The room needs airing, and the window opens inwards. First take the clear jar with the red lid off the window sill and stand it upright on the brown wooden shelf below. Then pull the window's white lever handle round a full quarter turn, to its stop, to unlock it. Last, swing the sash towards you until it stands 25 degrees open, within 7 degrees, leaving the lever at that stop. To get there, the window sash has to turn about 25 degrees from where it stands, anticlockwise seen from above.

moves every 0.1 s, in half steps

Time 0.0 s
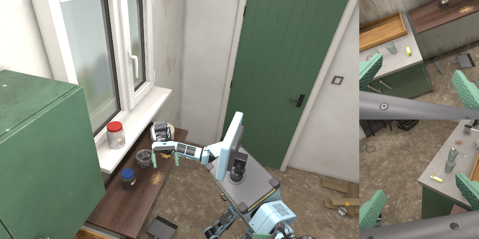C535 R494728471518551416407481468110e491767554 L580732378423552538561541568110e662769347

hold
R500494500 L500494500
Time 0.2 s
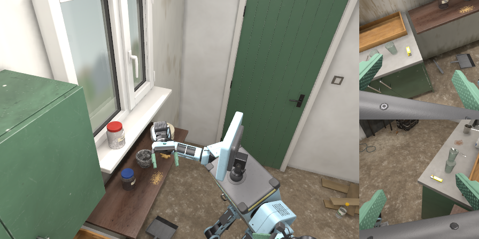C535 R494728471518551416407481468110e491767554 L580732378423552538561541568110e662769347

R503480501e502482499 L503482501e503482501
R505462502499500503500e507464501 L505466502499500503500e505468502
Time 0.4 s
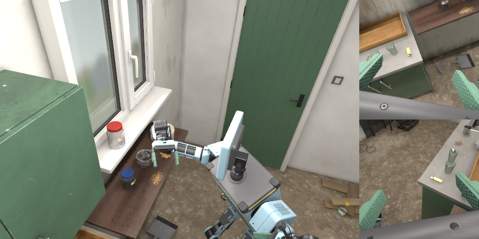C535 R495724471518551416407480468110e491765554 L581729379423552538561541568110e663767348

R505448502e510450502 L505450502e511452504
R505442502e511444500 L503444503e515438509
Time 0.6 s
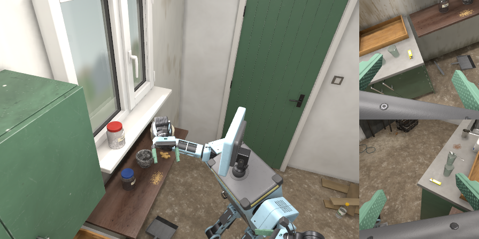C535 R496718471518551416407479468110e492759554 L581723379423551537561542567110e664762348

R503446501500500500500e512446502 L503446503e517438510
R501460502e511458504 L501460502500500500500e514454507
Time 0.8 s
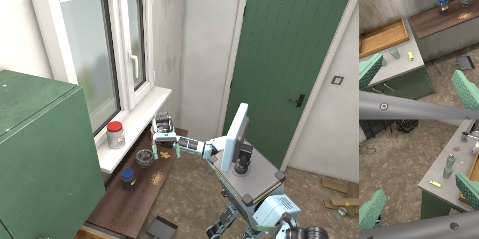C535 R496712471518551416407479468110e493753554 L581718379423551538561542567110e666755349

R501464502e512462503 L502464499e514458507
R500460500e515458504 L502462499498500501500e517454508
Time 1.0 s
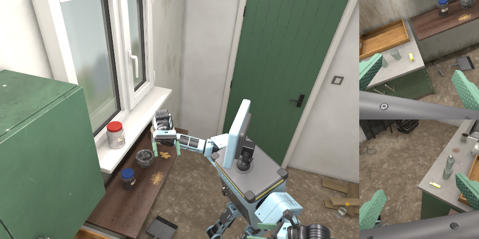C535 R496709472518551416407479468110e495749554 L582715379423551538561542567110e667750350

R502458499e518454507 L500458500e520448511
R500466500e518458507 L497464499e523446512
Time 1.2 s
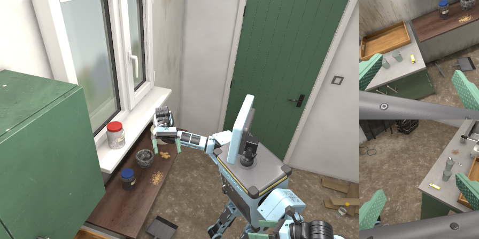C535 R496703472518551416408479468110e497743555 L582709379423551537561543567110e670744351

R495474498e520464506 L497470497502500499500e525448513
R489488496501500497500e521474508 L492484497501500497500e523456512
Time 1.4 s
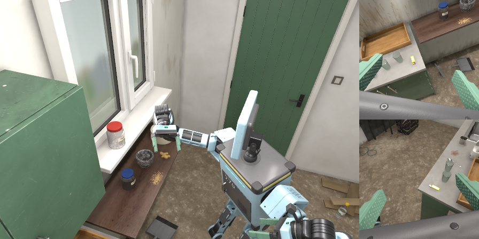C535 R496700472518551416408479468110e499739556 L581706379423551538561542567110e672738353

R489504494 L489502496501498497500e515472509
Le503494503
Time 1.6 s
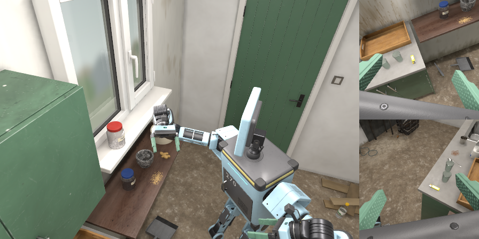C535 R494702471519551416407481468110e501737557 L580707378423552537561541568110e675735354

L499500498500500500500
L502494499500500500500
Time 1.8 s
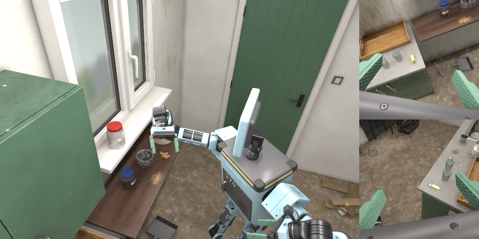C535 R494702471518551416407481468110e500739556 L580707378424552538561541568110e674735354

R505492502
E500503
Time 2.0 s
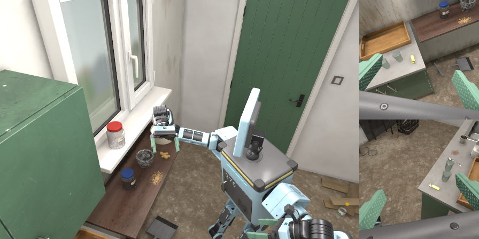C535 R494702471518551416407480468110e500738556 L580706378423552538561541568110e675734354

L500500500 E503518
E507539
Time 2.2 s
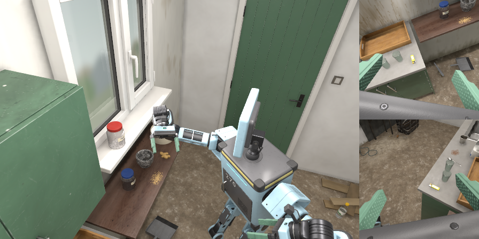C535 R494702471518551416407480468110e500738556 L580707378423552538561541568110e675734354

E510553
E508546
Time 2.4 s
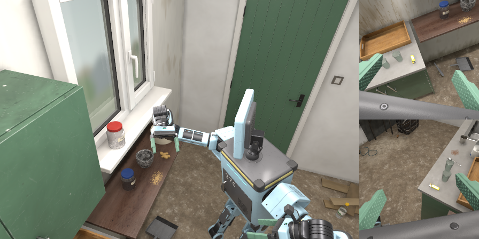C535 R494702471518551416407480468110e500738556 L580707378423552538561541568110e675734354

hold
hold
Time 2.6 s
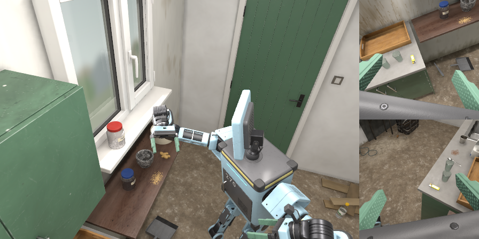C535 R494702471518551416407480468110e500738556 L580707378423552538561541568110e675734354

hold
hold
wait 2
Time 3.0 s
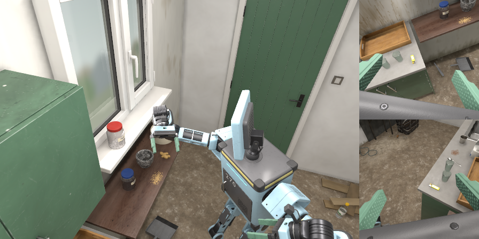C535 R494702471518551416407480468110e500738556 L580706378423552538561541568110e675734354

R500498500500502500500
R493494503501508497500
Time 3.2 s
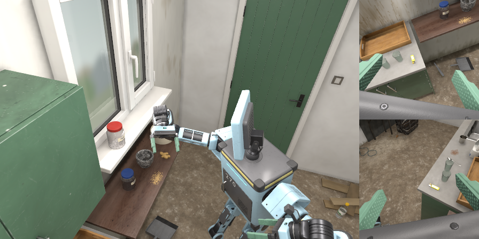C535 R494702471518551416407481469110e500738556 L580706378423552538561541568110e675734354

R483490507503514497500
R475484512502522495500
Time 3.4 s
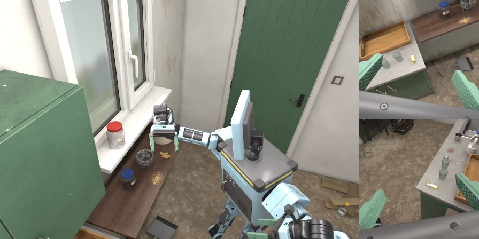C535 R492700472513552415405483475110e500737557 L580706378423552538561541568110e675734354

R467482515502530493500
R461480515504534494500
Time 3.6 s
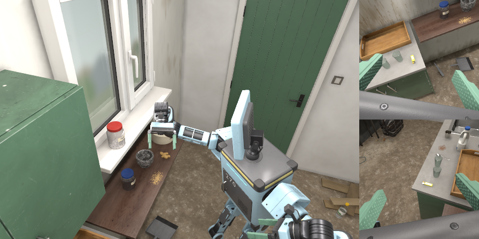C535 R488698474504552415402486487110e501735559 L580706378423552538561541568110e675734354

R459478516504536494500
R460478518503536492500
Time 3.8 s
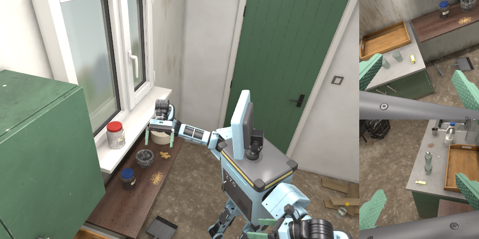C535 R483696475494553416401488500110e502732560 L580706378423552538561541568110e675734354

R460478518503536492500
R460478518503536492500
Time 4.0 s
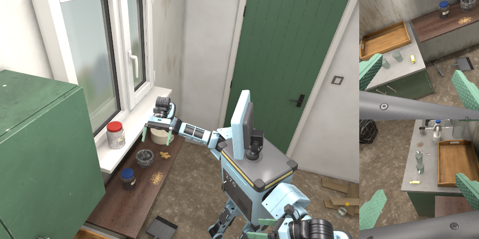C535 R480694477486555417401491510110e502729561 L580706378423552538561541568110e675734354

R460480520503536492500
R459482520504536494500
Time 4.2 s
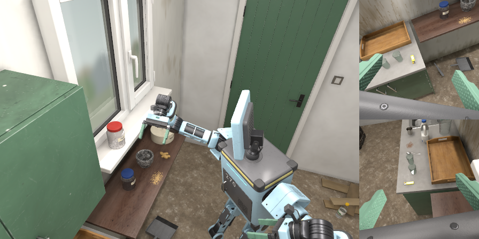C535 R474691480475557422404494527110e503726561 L580706378423552538561541568110e675734354

R459480520504536494500
R459480520503536492500
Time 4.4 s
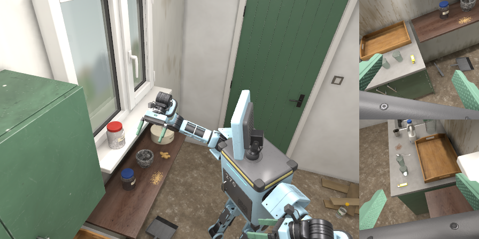C535 R471690482468558425407496537110e504723561 L580706378423552538561541568110e675734354

R459482522503536492500
R459484522506536493500
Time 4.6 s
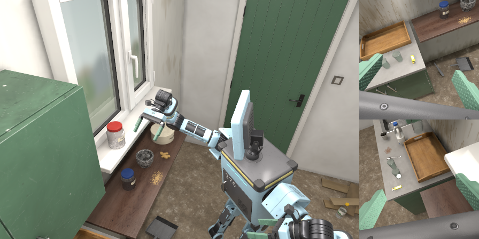C535 R465687485458561433415499552110e505720560 L580706378423552538561541568110e675734354

R459484522506536493500
R459486522504536494500
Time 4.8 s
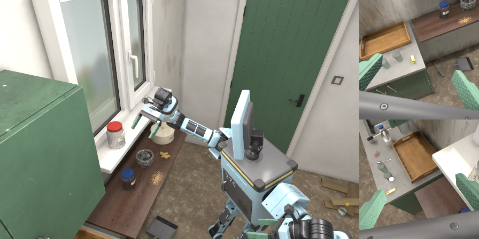C535 R461686487451564440422500563110e506716558 L580706378423552538561541568110e675734354

R460486524504538494500
R460486524503538492500
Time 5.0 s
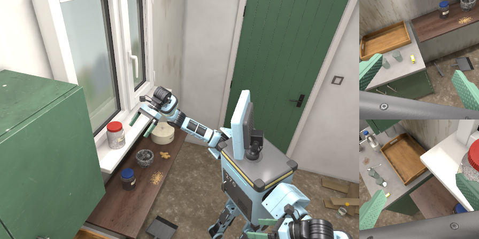C535 R456684490445566449432501574110e506713557 L580706378423552538561541568110e675734354

R460488524503536492500
R458490525504536494500
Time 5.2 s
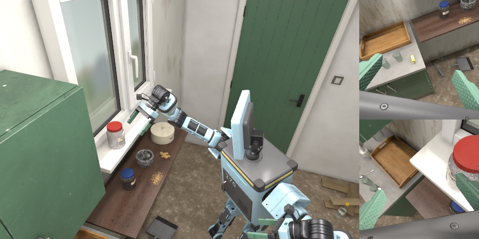C535 R452683493441568457443502582110e508709554 L580706378423552537561541568110e675734354

R461490526504536494500
R461490526504536494500
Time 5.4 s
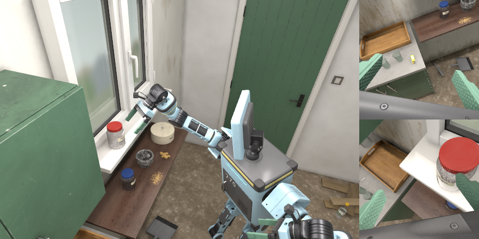C535 R448682495438570464452502588110e509706551 L580706378423552537561541568110e675734354

R461492526503536492500
R460494524503536492500
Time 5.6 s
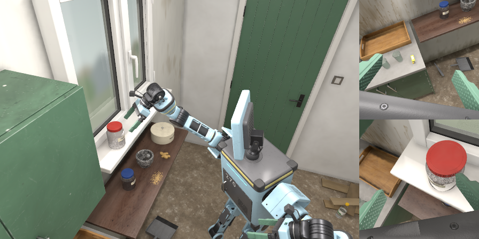C535 R443681499436573476468502595110e510703547 L580706378423552537561541568110e675734354

R460496524504536494500
R466498522505532496500
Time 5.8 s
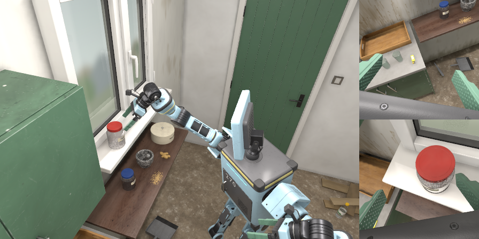C535 R440681501435575484478502597110e512699542 L580706378423552537561541568110e675734354

R471500520503526497500
R478500515501520497500
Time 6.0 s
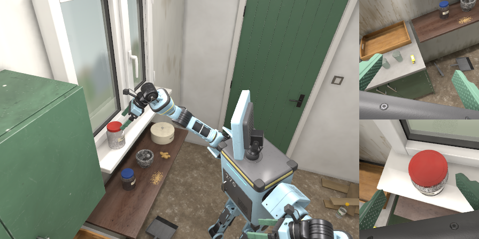C535 R436681503436576493490501599110e514697538 L580706378423552537561541568110e675734354

R485500510501514497500
hold
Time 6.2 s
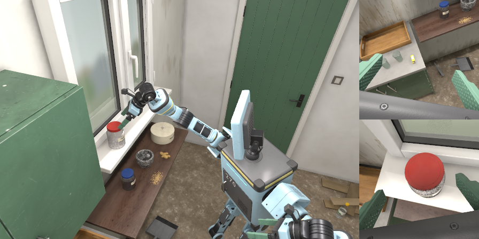C535 R435681504436577496494501600110e516695534 L580706378423552537561541568110e675734354

hold
hold
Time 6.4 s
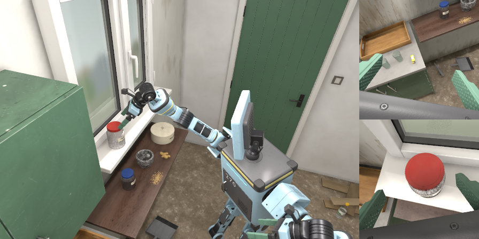C535 R435681504436577496494501600110e516694533 L580706378423552538561541568110e675734354

hold
R498514505
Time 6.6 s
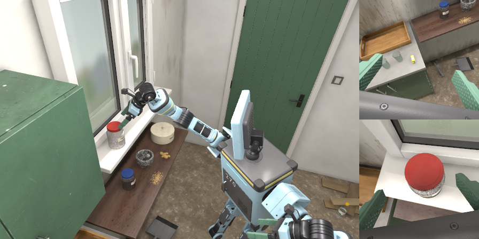C535 R435681504436577496494501600110e516695533 L580706378423552537561541568110e675734354

R497532508
R492554512
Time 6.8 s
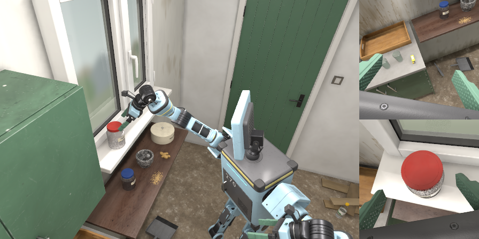C535 R434684505436577496494500600110e513698538 L580706378423552538561541568110e675734354

R484568515
R471570509
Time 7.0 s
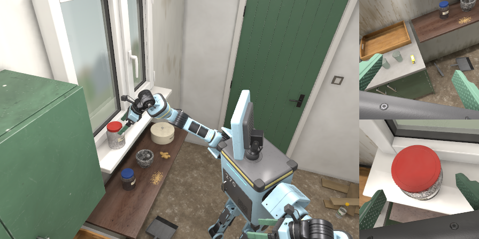C535 R432694507436576496494500600110e509704544 L580706378423552538561541568110e675734354

R461562500
R464550495
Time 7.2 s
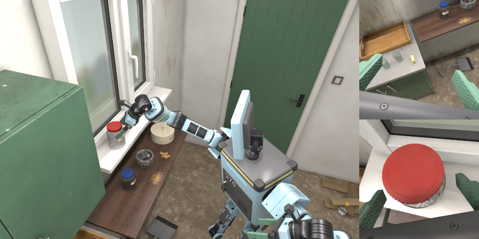C535 R428700507436577496494500600110e507709546 L580706378423552538561541568110e675734354

R469538497
R477526501
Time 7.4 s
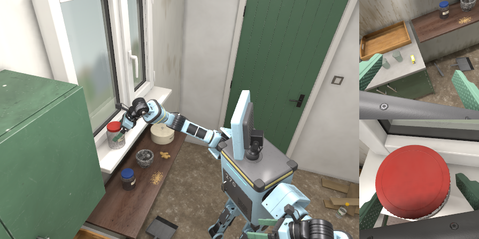C535 R424704507436577496494500600110e506711546 L580706378423552538561541568110e675734354

R483520500
hold
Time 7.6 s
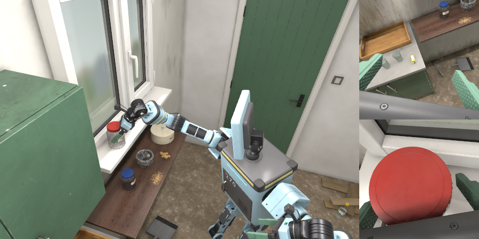C535 R423706507436577496494500600110e505712545 L580706378423552537561541568110e675734354

hold
hold
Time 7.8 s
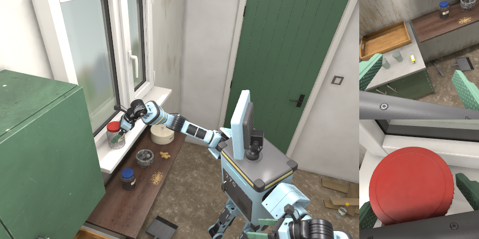C535 R423706506436577496494500600110e505712545 L580706378423552538561541568110e675734354

R500500500
R500500500500500500460
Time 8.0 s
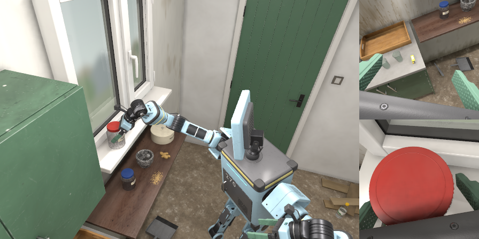C535 R423706506436577496494500600110e505712545 L580706378423552538561541568110e675734354

R500500500500500500460
R500500500500500500460
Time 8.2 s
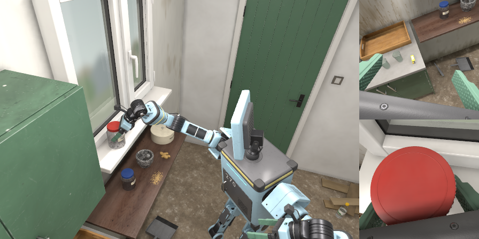C535 R423706506436577496494500600091e505712545 L580706378423552538561541568110e675734354

R500500500500500500460
R500496500500500500490
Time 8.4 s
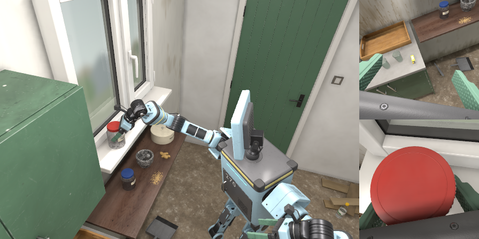C535 R423706506436577496494500600091e505712545 L580706378423552538561541568110e675734354

R506480498500500500490
R517462493500500500490
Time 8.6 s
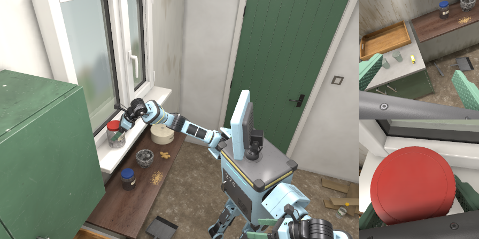C535 R424703506436577496494500600091e506711544 L580706378423552538561541568110e675734354

R546462480
R577474466
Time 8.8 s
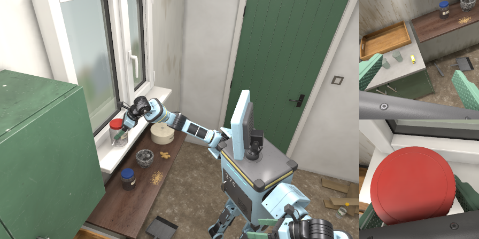C535 R428700504436577496494500600091e507709544 L580706378423552538561541568110e675734354

R592488462
R598498460e504498526
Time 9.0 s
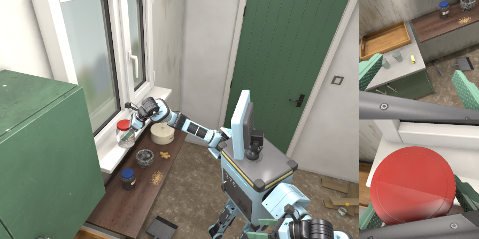C535 R440698499435576496494501600091e507709547 L580706378423552538561541568110e675734354

R599512457e512482532
R592526455e514480531
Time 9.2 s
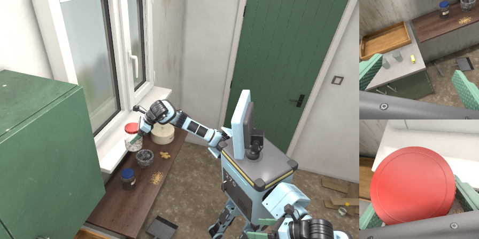C535 R451699494435576496494500600091e508708550 L580706378423552537561541568110e675734354

R566558459501500497500e509490529
R532592466e503504531
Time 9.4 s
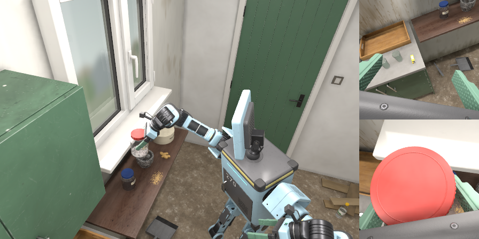C535 R457707489435576496494500600091e509706553 L580707378423552538561541568110e675734354

R507602474e492524524
R492608480e485538517
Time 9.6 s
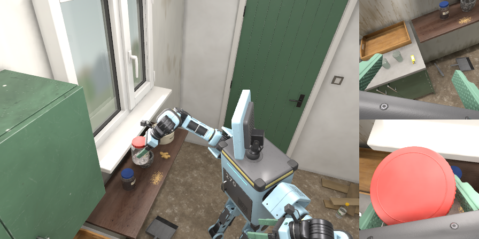C535 R457718487436576496494500600091e509708556 L580707378423552538561541568110e675734354

R486614482
R486602482
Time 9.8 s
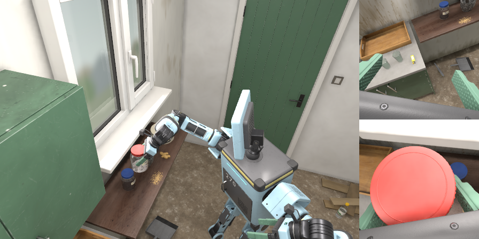C535 R455730485436576496494500600091e506713557 L580706378423552537561541568110e675734354

R486610482
R486608482
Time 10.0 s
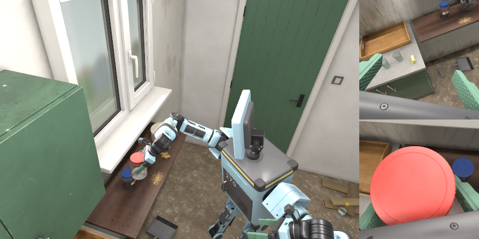C535 R454742482436577496494500600091e504719557 L580706378423552538561541568110e675734354

R485606482
R482606486
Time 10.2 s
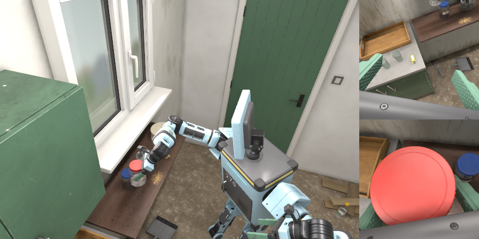C535 R452754481436577496494500600091e503724557 L580706378423552538561541568110e675734354

R479606489e490542497
R474606495e491540499
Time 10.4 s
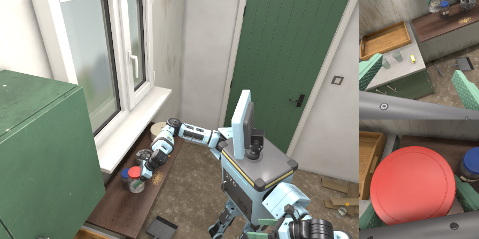C535 R450763480436577496494500600091e501729557 L580706378423552537561541568110e675734354

R468602502
R464604506499500498500
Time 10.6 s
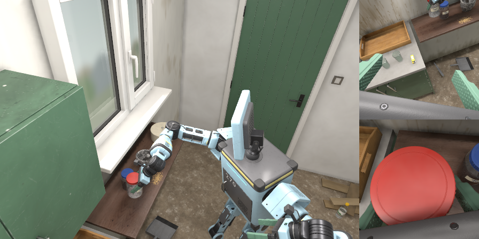C535 R446775480436577496494500600091e500734556 L580707378423552538561541568110e675734354

R459596510
R458598514
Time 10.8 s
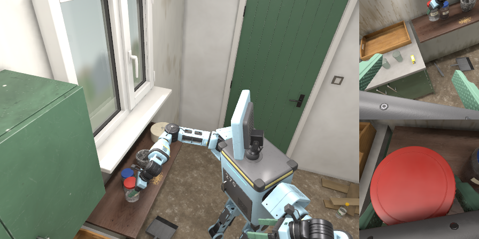C535 R442786481436577496494500600091e500740556 L580706378423552537561541568110e675734354

R466596513
R480590508e500536494
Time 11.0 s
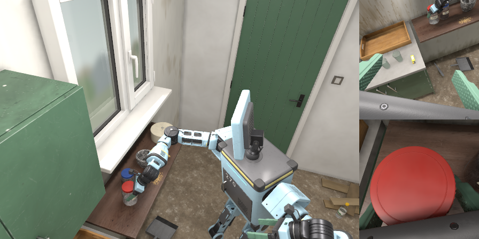C535 R437799483436577496494500600091e500745556 L580706378423552537561541568110e675734354

R491574504e499526492
R498552501
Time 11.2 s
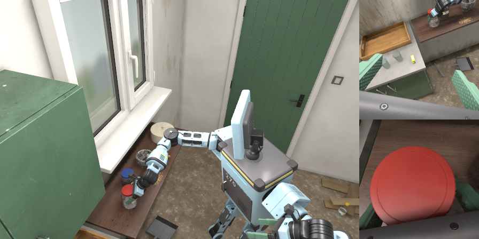C535 R436807483436577496494500600091e500748555 L580706378423552538561541568110e675734354

R502536499
R500522500
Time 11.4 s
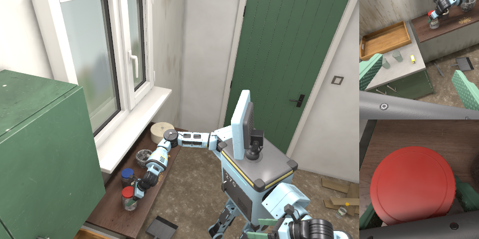C535 R436810483436577496494500600091e500750555 L580706378423552538561541568110e675734354

R500510500
hold
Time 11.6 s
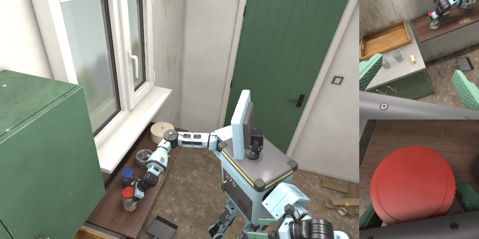C535 R436810483436576496494500600091e500751554 L580706378423552537561541568110e675734354

hold
R500504500499500498520
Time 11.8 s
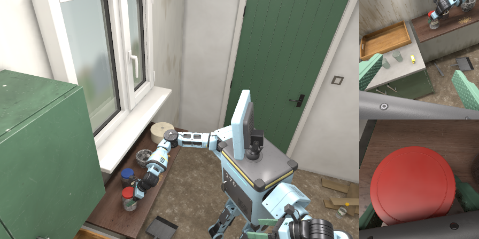C535 R436810483436576496494500600092e500751554 L580706378423552538561541568110e675734354

hold
hold
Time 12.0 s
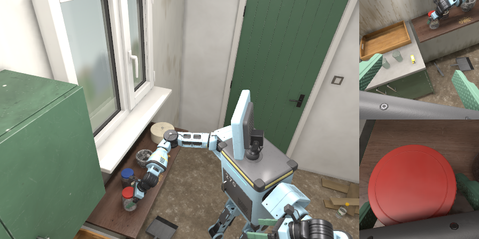C535 R436811483436577496494500600110e500751554 L580707378423552538561541568110e675734354

hold
R507492502
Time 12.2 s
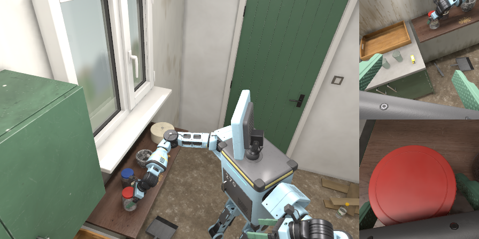C535 R436811483436577496494500600110e500751554 L580706378423552538561541568110e675734354

R518480502
R531462503
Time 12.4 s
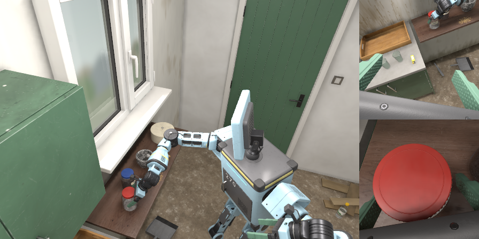C535 R439808483436577496494501600110e500750556 L580706378423552538561541568110e675734354

R545444504
R551428504
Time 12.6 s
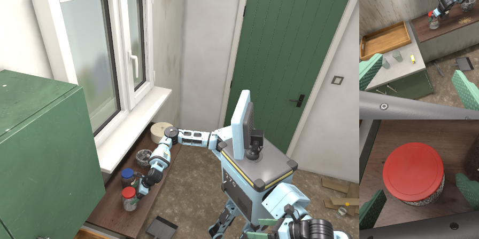C535 R444801483436577495494501600110e500748558 L580706378423552538561541568110e675734354

R550420502e505458517
R539426502
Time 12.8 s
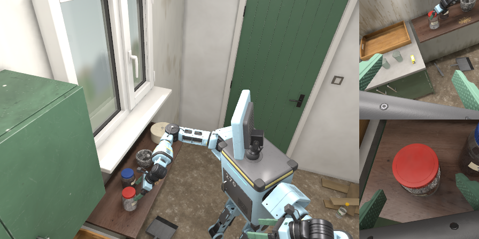C535 R450792483436577495494501600110e501743561 L580706378423552538561541568110e675734354

R527442502502500499500
R516466502
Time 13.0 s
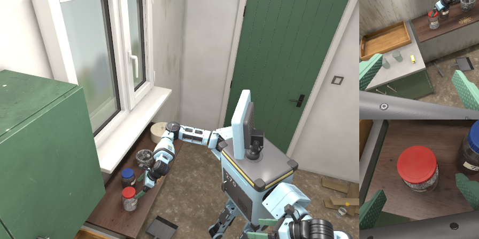C535 R452787484436577496494500600110e501740562 L580707378423552538561541568110e675734354

R504484500
hold
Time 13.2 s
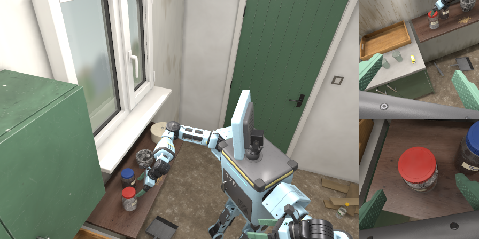C535 R452786484436577496494500600110e501739562 L580706378423552538561541568110e675734354

R500500500
hold
R503492507500500500460
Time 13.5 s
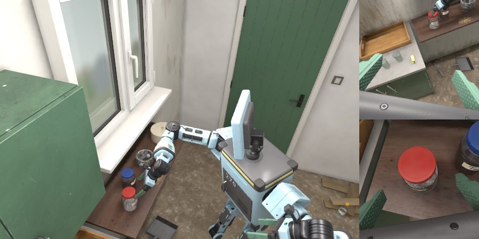C535 R452786484436577496494500600110e501739562 L580706378423552538561541568110e675734354

R508480520500500500460
R516462537500500500460
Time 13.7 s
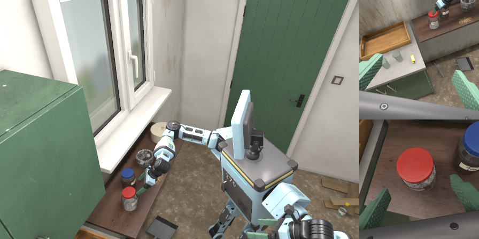C535 R453784486436577496494500600087e502739564 L580706378423552538561541568110e675734354

R523444553500500500465
R527434564501502504500
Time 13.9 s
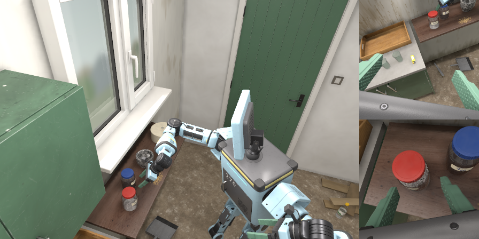C535 R456778491436577496494500600059e504737570 L580706378423552538561541568110e675734354

R527428569502504510500
R522424569501506514500e531474559
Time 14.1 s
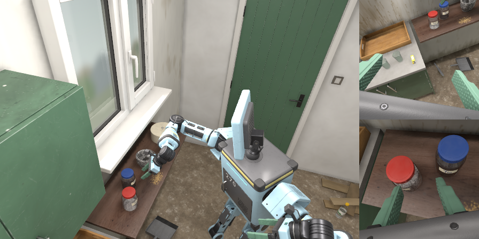C535 R459770499433574497495500600052e507735577 L580706378423552538561541568110e675734354

R520418567503508518500
R517414566504510520500
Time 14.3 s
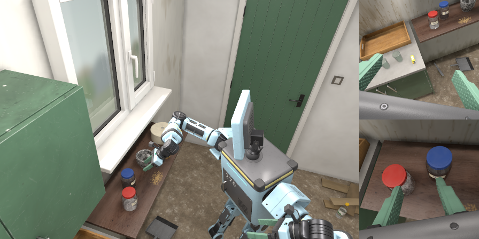C535 R461761506428569499498499600052e511732583 L580706378423552538561541568110e675734354

R515414565503508518500
R511412560503508518500
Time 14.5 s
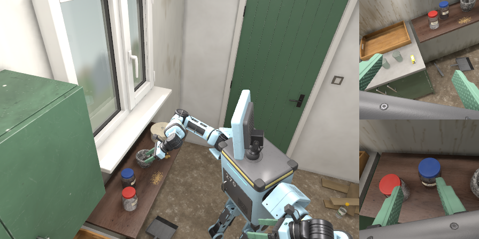C535 R463753512424565502501498600052e514730588 L580706378423552538561541568110e675734354

R508408559503508518500
R507408557504508520500
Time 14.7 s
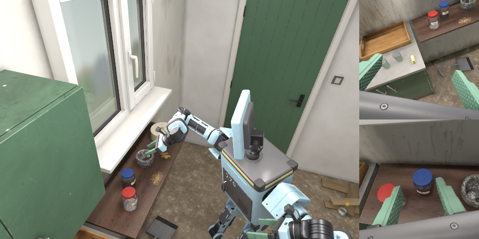C535 R464741520419559505504497600052e517729591 L580706378423552538561541568110e675734354

R508406555504510520500e525480525
R508406555503510518500
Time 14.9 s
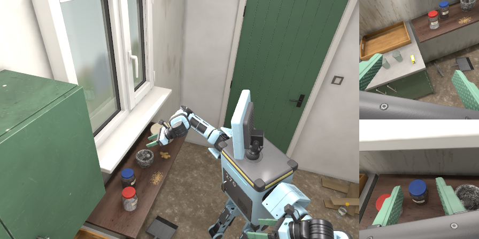C535 R465731526415552509508496600052e520727594 L580706378423552538561541568110e675734354

R507404557503508518500
R505408558504508520500
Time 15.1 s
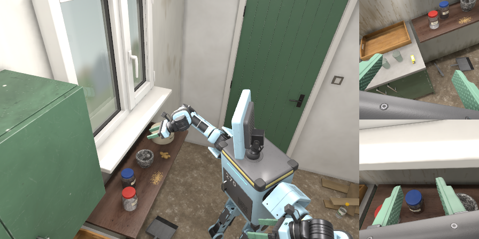C535 R466720533412546512511496599052e522726596 L580706378423552538561541568110e675734354

R507406555502508521500
R507406555502508521500
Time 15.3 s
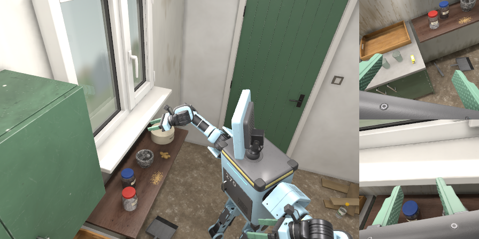C535 R467710539409539515515496599052e524725598 L580706378423552538561541568110e675734354

R503404557504508520500
R499404558504508520500e516486509
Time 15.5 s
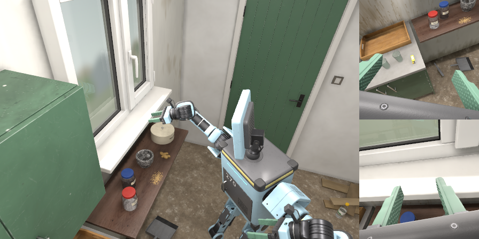C535 R468699545407532518518496598052e526724599 L580706378423552538561541568110e675734354

R495406558503508518500e514486508
R491408559502508521500e510488503
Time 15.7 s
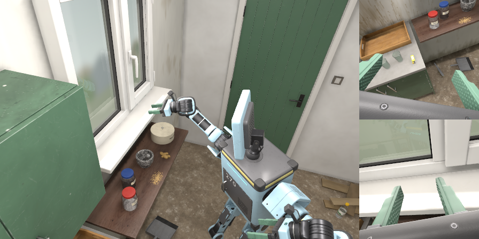C535 R467689552406525521521497598052e527723600 L580706378423552538561541568110e675734354

R488408558502508521500e510488505
R487406559502508521500
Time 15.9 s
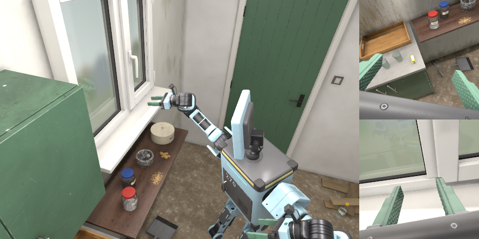C535 R466679559405518524524498597052e528721601 L580706378423552538561541568110e675734354

R484408558504508520500
R477412556504508520500
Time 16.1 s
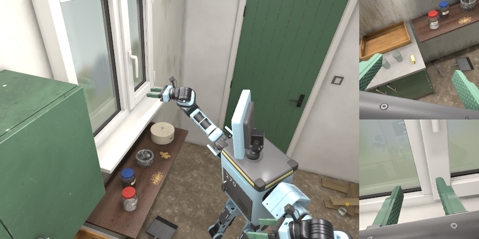C535 R464668565404511527527499596052e529720600 L580706378423552537561541568110e675734354

R471412557504508520500
R455424556502506516500
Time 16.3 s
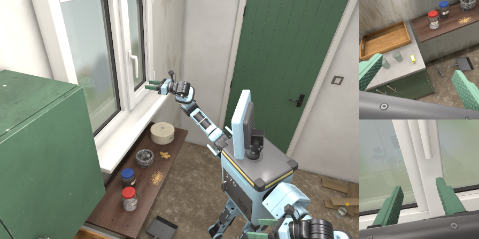C535 R461659572405504530530499595052e529718599 L580706378423552538561541568110e675734354

R438444550
R427464539
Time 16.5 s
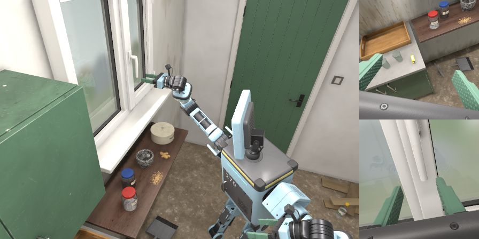C535 R455652578405501531531500595052e528716597 L580706378423552538561541568110e675734354

R431484527501500502500
R445494517
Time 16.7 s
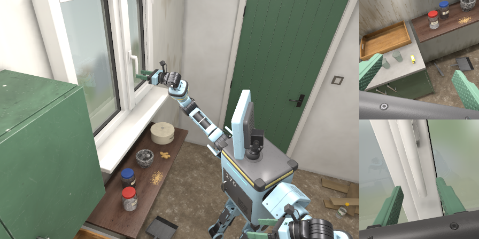C535 R447650581405501532532500595052e526715595 L580706378423552538561541568110e675734354

R459498512e497492493
R476498505
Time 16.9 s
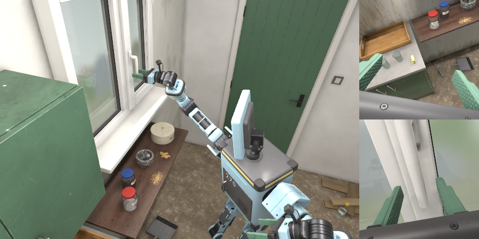C535 R442650583405500532532500595052e526714594 L580706378423552538561541568110e675734354

R490500502
hold
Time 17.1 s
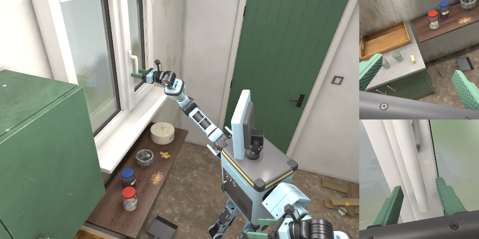C535 R441649583405500531531500595052e526713594 L580706378423552538561541568110e675734354

hold
hold
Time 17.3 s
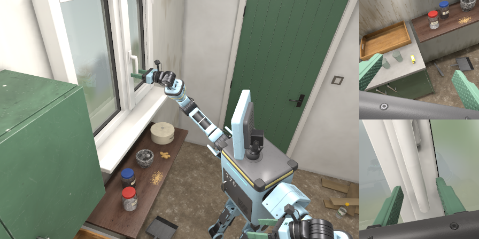C535 R441650583405500531531500595052e526714594 L580706378423552537561541568110e675734354

R502500506500500500460
R504500509500500500460
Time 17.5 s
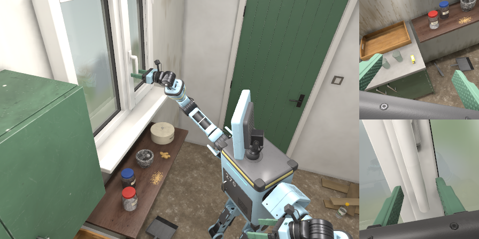C535 R441650584405500532532500595045e526714594 L580706378423552538561541568110e675734354

R503500507500500500460
R501500504502500499469
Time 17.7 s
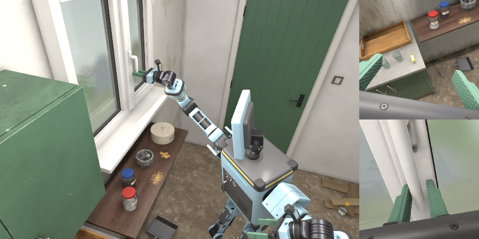C535 R441650584405500531531500595018e526714595 L580706378423552537561541568110e675734354

R504500511507502497500
R506498521517502495500
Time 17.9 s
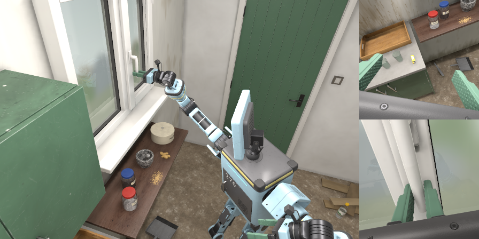C535 R441650584405500531531499595017e526714595 L580707378423552538561541568110e675734354

R511496532529502491500
R513496544534502489500
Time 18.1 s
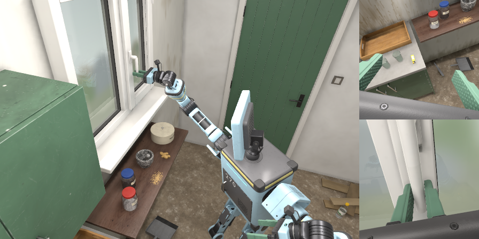C535 R442649584405500531530489595019e526714595 L580707377423552538561541568110e675734354

R517492555538502487500
R520488561541504488500
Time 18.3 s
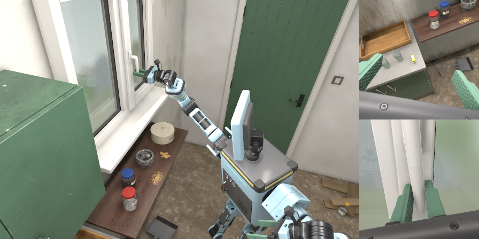C535 R442649586405500530529475593019e527715596 L580707377423552538561541568110e675734354

R520482561539504489500
R519478559537504490500
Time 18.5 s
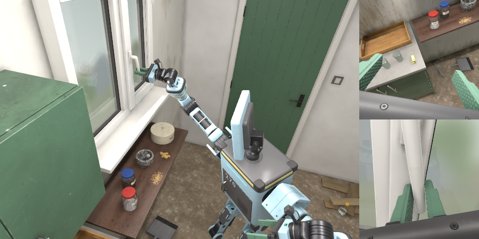C535 R443649589405501530527464589019e528714597 L580707378423552538561541568110e675734354

R518474557539504491500
R519470553540504493500
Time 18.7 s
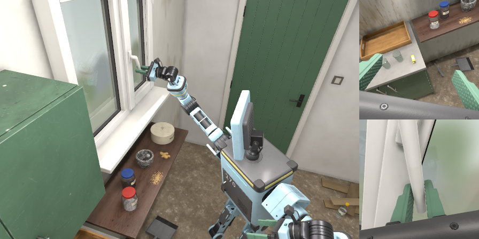C535 R444647593405502530525448582018e529714598 L580706378423552538561541568110e675734354

R517466549538504494500e497490493
R515464544538502494500e494490490
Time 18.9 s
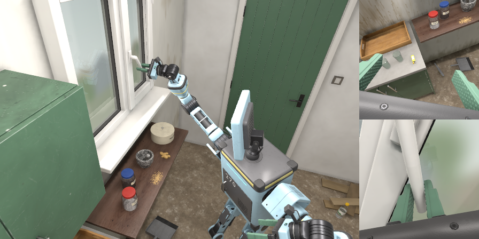C535 R446645597405502531523437574017e529713597 L580706378423552538561541568110e675734354

R515464537540502493500e496484489
R514460535540502493500e505478492
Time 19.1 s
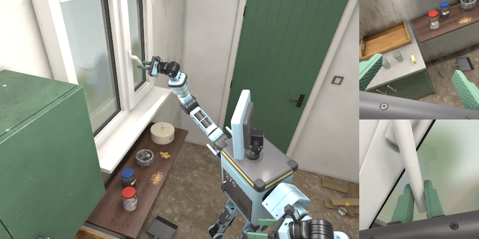C535 R447643600405502530519426565017e529712596 L580706378423552537561541568110e675734354

R512460530540502493500
R511458528540502493500
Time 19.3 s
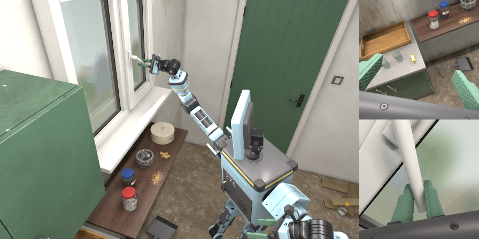C535 R447641601405502530516419557017e529709595 L580707378423552538561541568110e675734354

R509456524540502493500e498472479
R509454522540502493500e497472475
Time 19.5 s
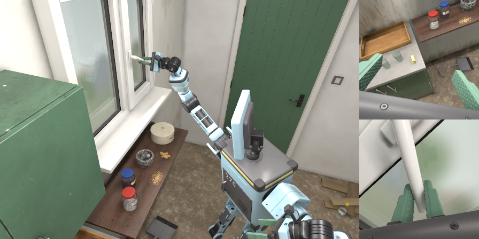C535 R448637604405503531511410542017e529707594 L580706378423552538561541568110e675734354

R507452519538502494500
R506450515538502494500
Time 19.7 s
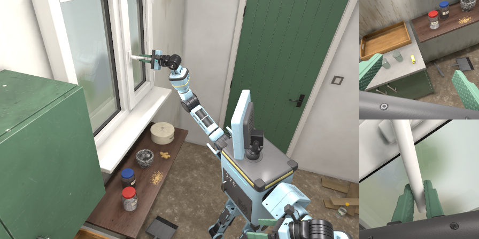C535 R448634605405503531507405530017e529704591 L580706378423552538561541568110e675734354

R507452512537502496500
R506452509535500497500
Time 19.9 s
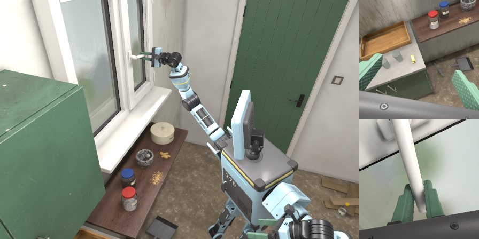C535 R449631606405503531503401517017e530701589 L580706378423552538561541568110e675734354

R504454505531500497500
R503460503527500498500
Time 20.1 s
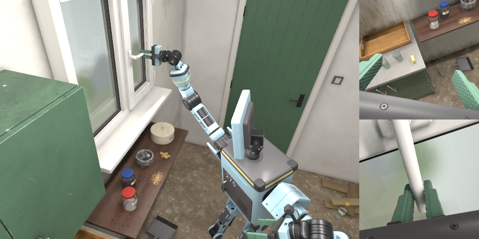C535 R449628606405503531499400506017e531697587 L580706378423552538561541568110e675734354

R503466503520500501500
R503470501514500503500
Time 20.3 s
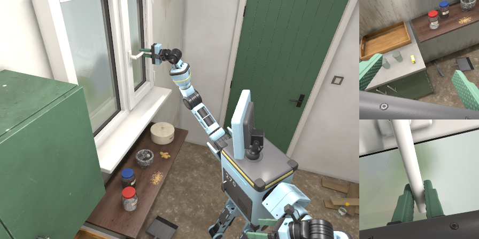C535 R449627606405504531496400500017e531695585 L580706378423552538561541568110e675734354

hold
hold
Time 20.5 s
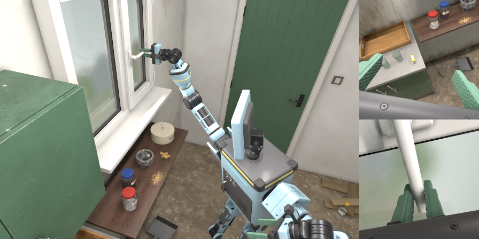C535 R449627606405504531496400499017e532695585 L580706378423552538561541568110e675734354

hold
R503472501509500507500
R504474500
R510482498506496509500
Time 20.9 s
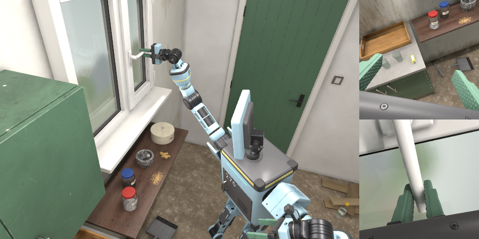C535 R449627606405504532496400499017e532695585 L580706378423552538561541568110e675734354

R522492496501490508500
R540494493500482506500
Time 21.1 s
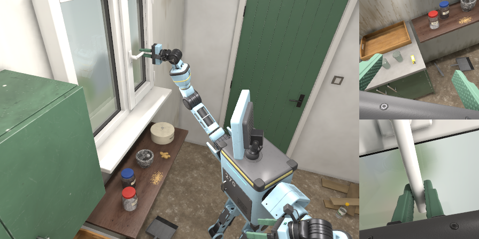C535 R450627606404502529498400500017e532697588 L579706378423552537561541568110e675734354

R552496490501478504500e503522525
R562496493501474502500e501520519
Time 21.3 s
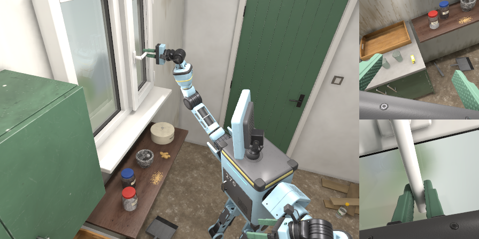C535 R455627605402501520499400499017e532700591 L580707378423552538561541568110e675734354

R565496496501472502500e501514514
R566496500501472502500e502508510
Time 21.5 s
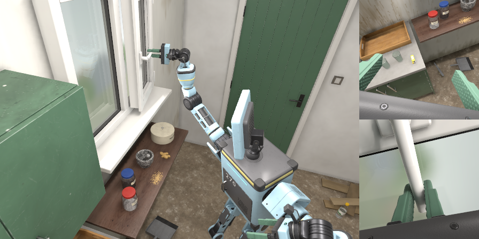C535 R460627604401500512500400499017e532702593 L580707378423552538561541568110e675734354

R563496501500474500500e503500501
R555496504500478500500e507496502
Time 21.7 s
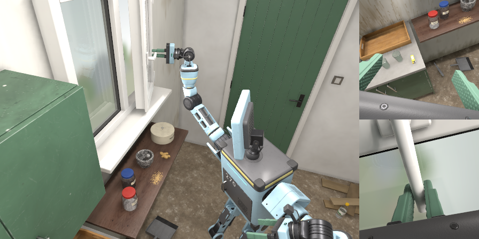C535 R468627605400500499500400499017e533702593 L580707378423552538561541568110e675734354

R545496504500482500500e507494502
R532494505500488500500e506494498
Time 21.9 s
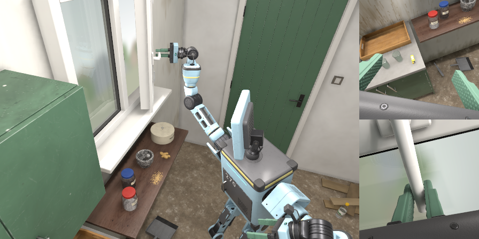C535 R473627605400500491500400500017e533701593 L580706378423552538561541568110e675734354

R522494502501494502500e504494500
R513494501501498502500e501496497
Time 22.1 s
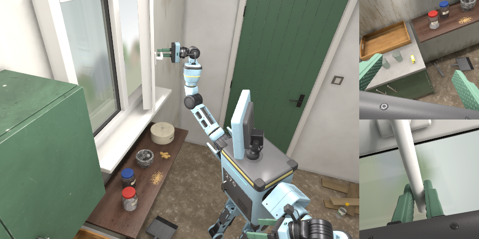C535 R475627605401500488500400500017e534701593 L580707378423552537561541568110e675734354

hold
hold
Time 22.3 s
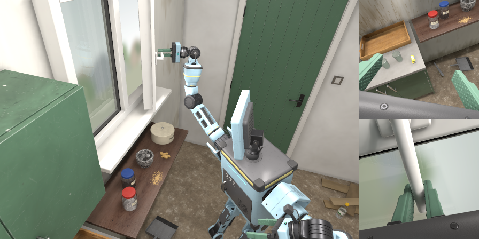C535 R475627605401500487500400500017e534701593 L580706378423552538561541568110e675734354

hold
R504498499500500500500
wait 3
R502498499
hold
hold
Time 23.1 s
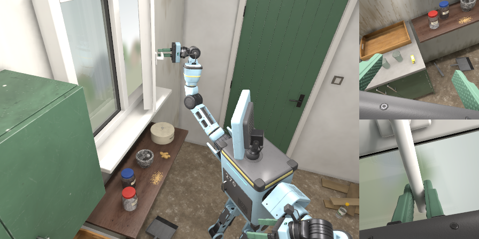C535 R475627605401500487500400500017e534701593 L580706378423552537561541568110e675734354

hold
R502498499500500500531
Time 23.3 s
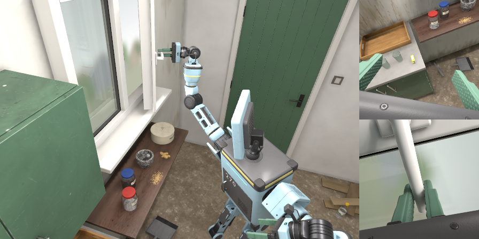C535 R475627605401500487500400500017e534701593 L580706378423552538561541568110e675734354

hold
hold
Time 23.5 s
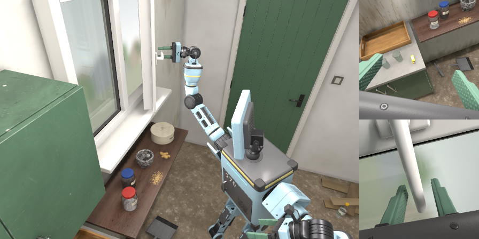C535 R476626605401500487500400500045e534701593 L580706378423552538561541568110e675734354

R500502500
hold
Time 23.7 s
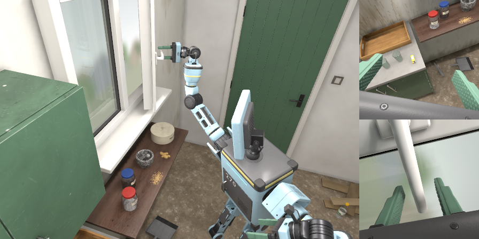C535 R476626605401500487500400500048e534701593 L580707378423552538561541568110e675734354

R512500504
R534498506500502500500
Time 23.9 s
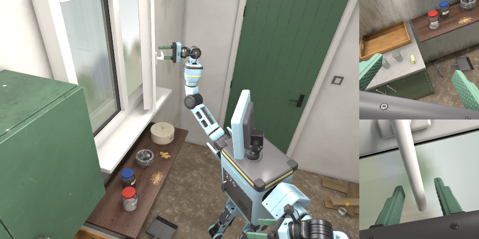C535 R477626606401500487500400500048e534701593 L580707378423552538561541568110e675734354

R564500509
R586504511
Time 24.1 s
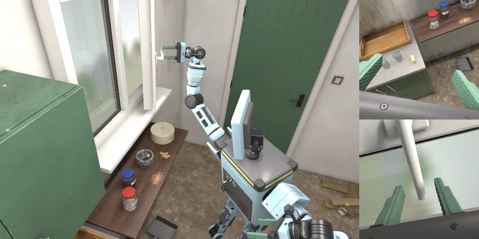C535 R483626606401500488500400500048e535701595 L580707378423552538561541568110e675734354

R589518513
R576536509
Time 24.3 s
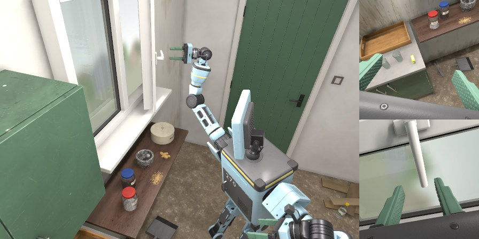C535 R493628607401500488500400500048e537703597 L580706378423552538561541568110e675734354

R554540507
R534530504
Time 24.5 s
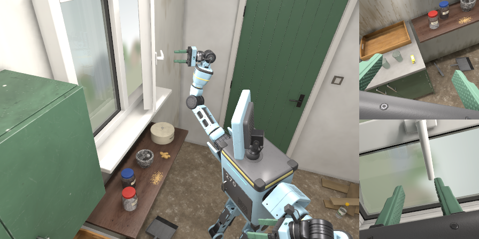C535 R500633608401500488500400500048e537707600 L580706378423552538561541568110e675734354

R518516502
R506506500
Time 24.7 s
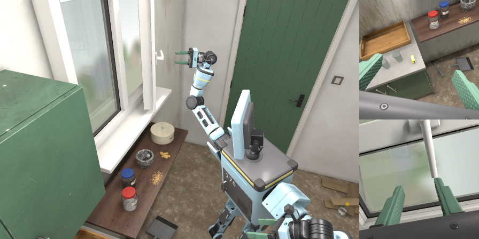C535 R502635609401500488500400500048e537708601 L580706378423552538561541568110e675734354

hold
hold
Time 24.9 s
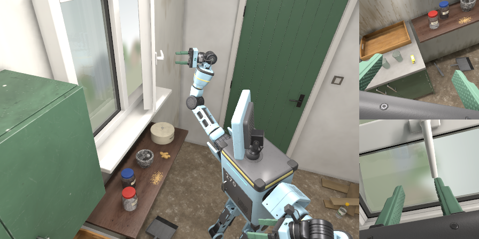C535 R502635608401500488500400500048e537708601 L580706378423552538561541568110e675734354

hold
hold
R502500499
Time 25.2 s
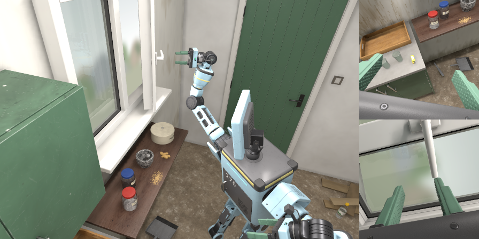C535 R502635609401500488500400500048e537708601 L580706378423552538561541568110e675734354

hold
hold
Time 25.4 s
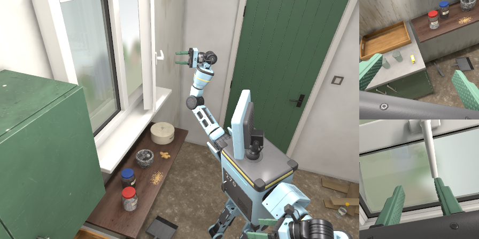C535 R502635608401500488500400500048e537708601 L580706378423552538561541568110e675734354

hold
hold
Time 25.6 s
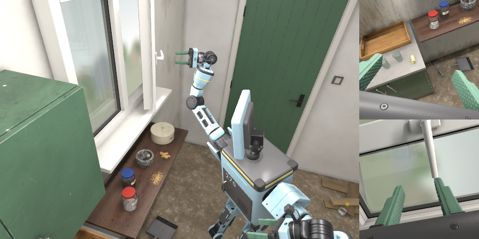C535 R502635608401500488500400500048e537708601 L580706378423552538561541568110e675734354

hold
hold
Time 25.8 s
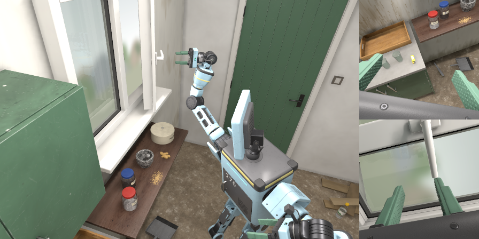C535 R502635608401500488500400500048e537708601 L580706378423552538561541568110e675734354

hold
hold
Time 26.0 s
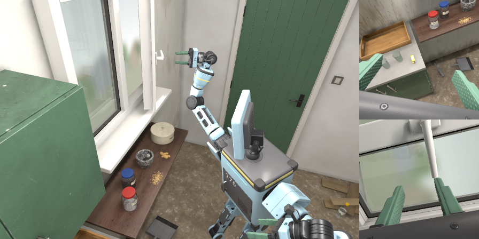C535 R502635608401500488500400500048e537708601 L580706378423552538561541568110e675734354

done
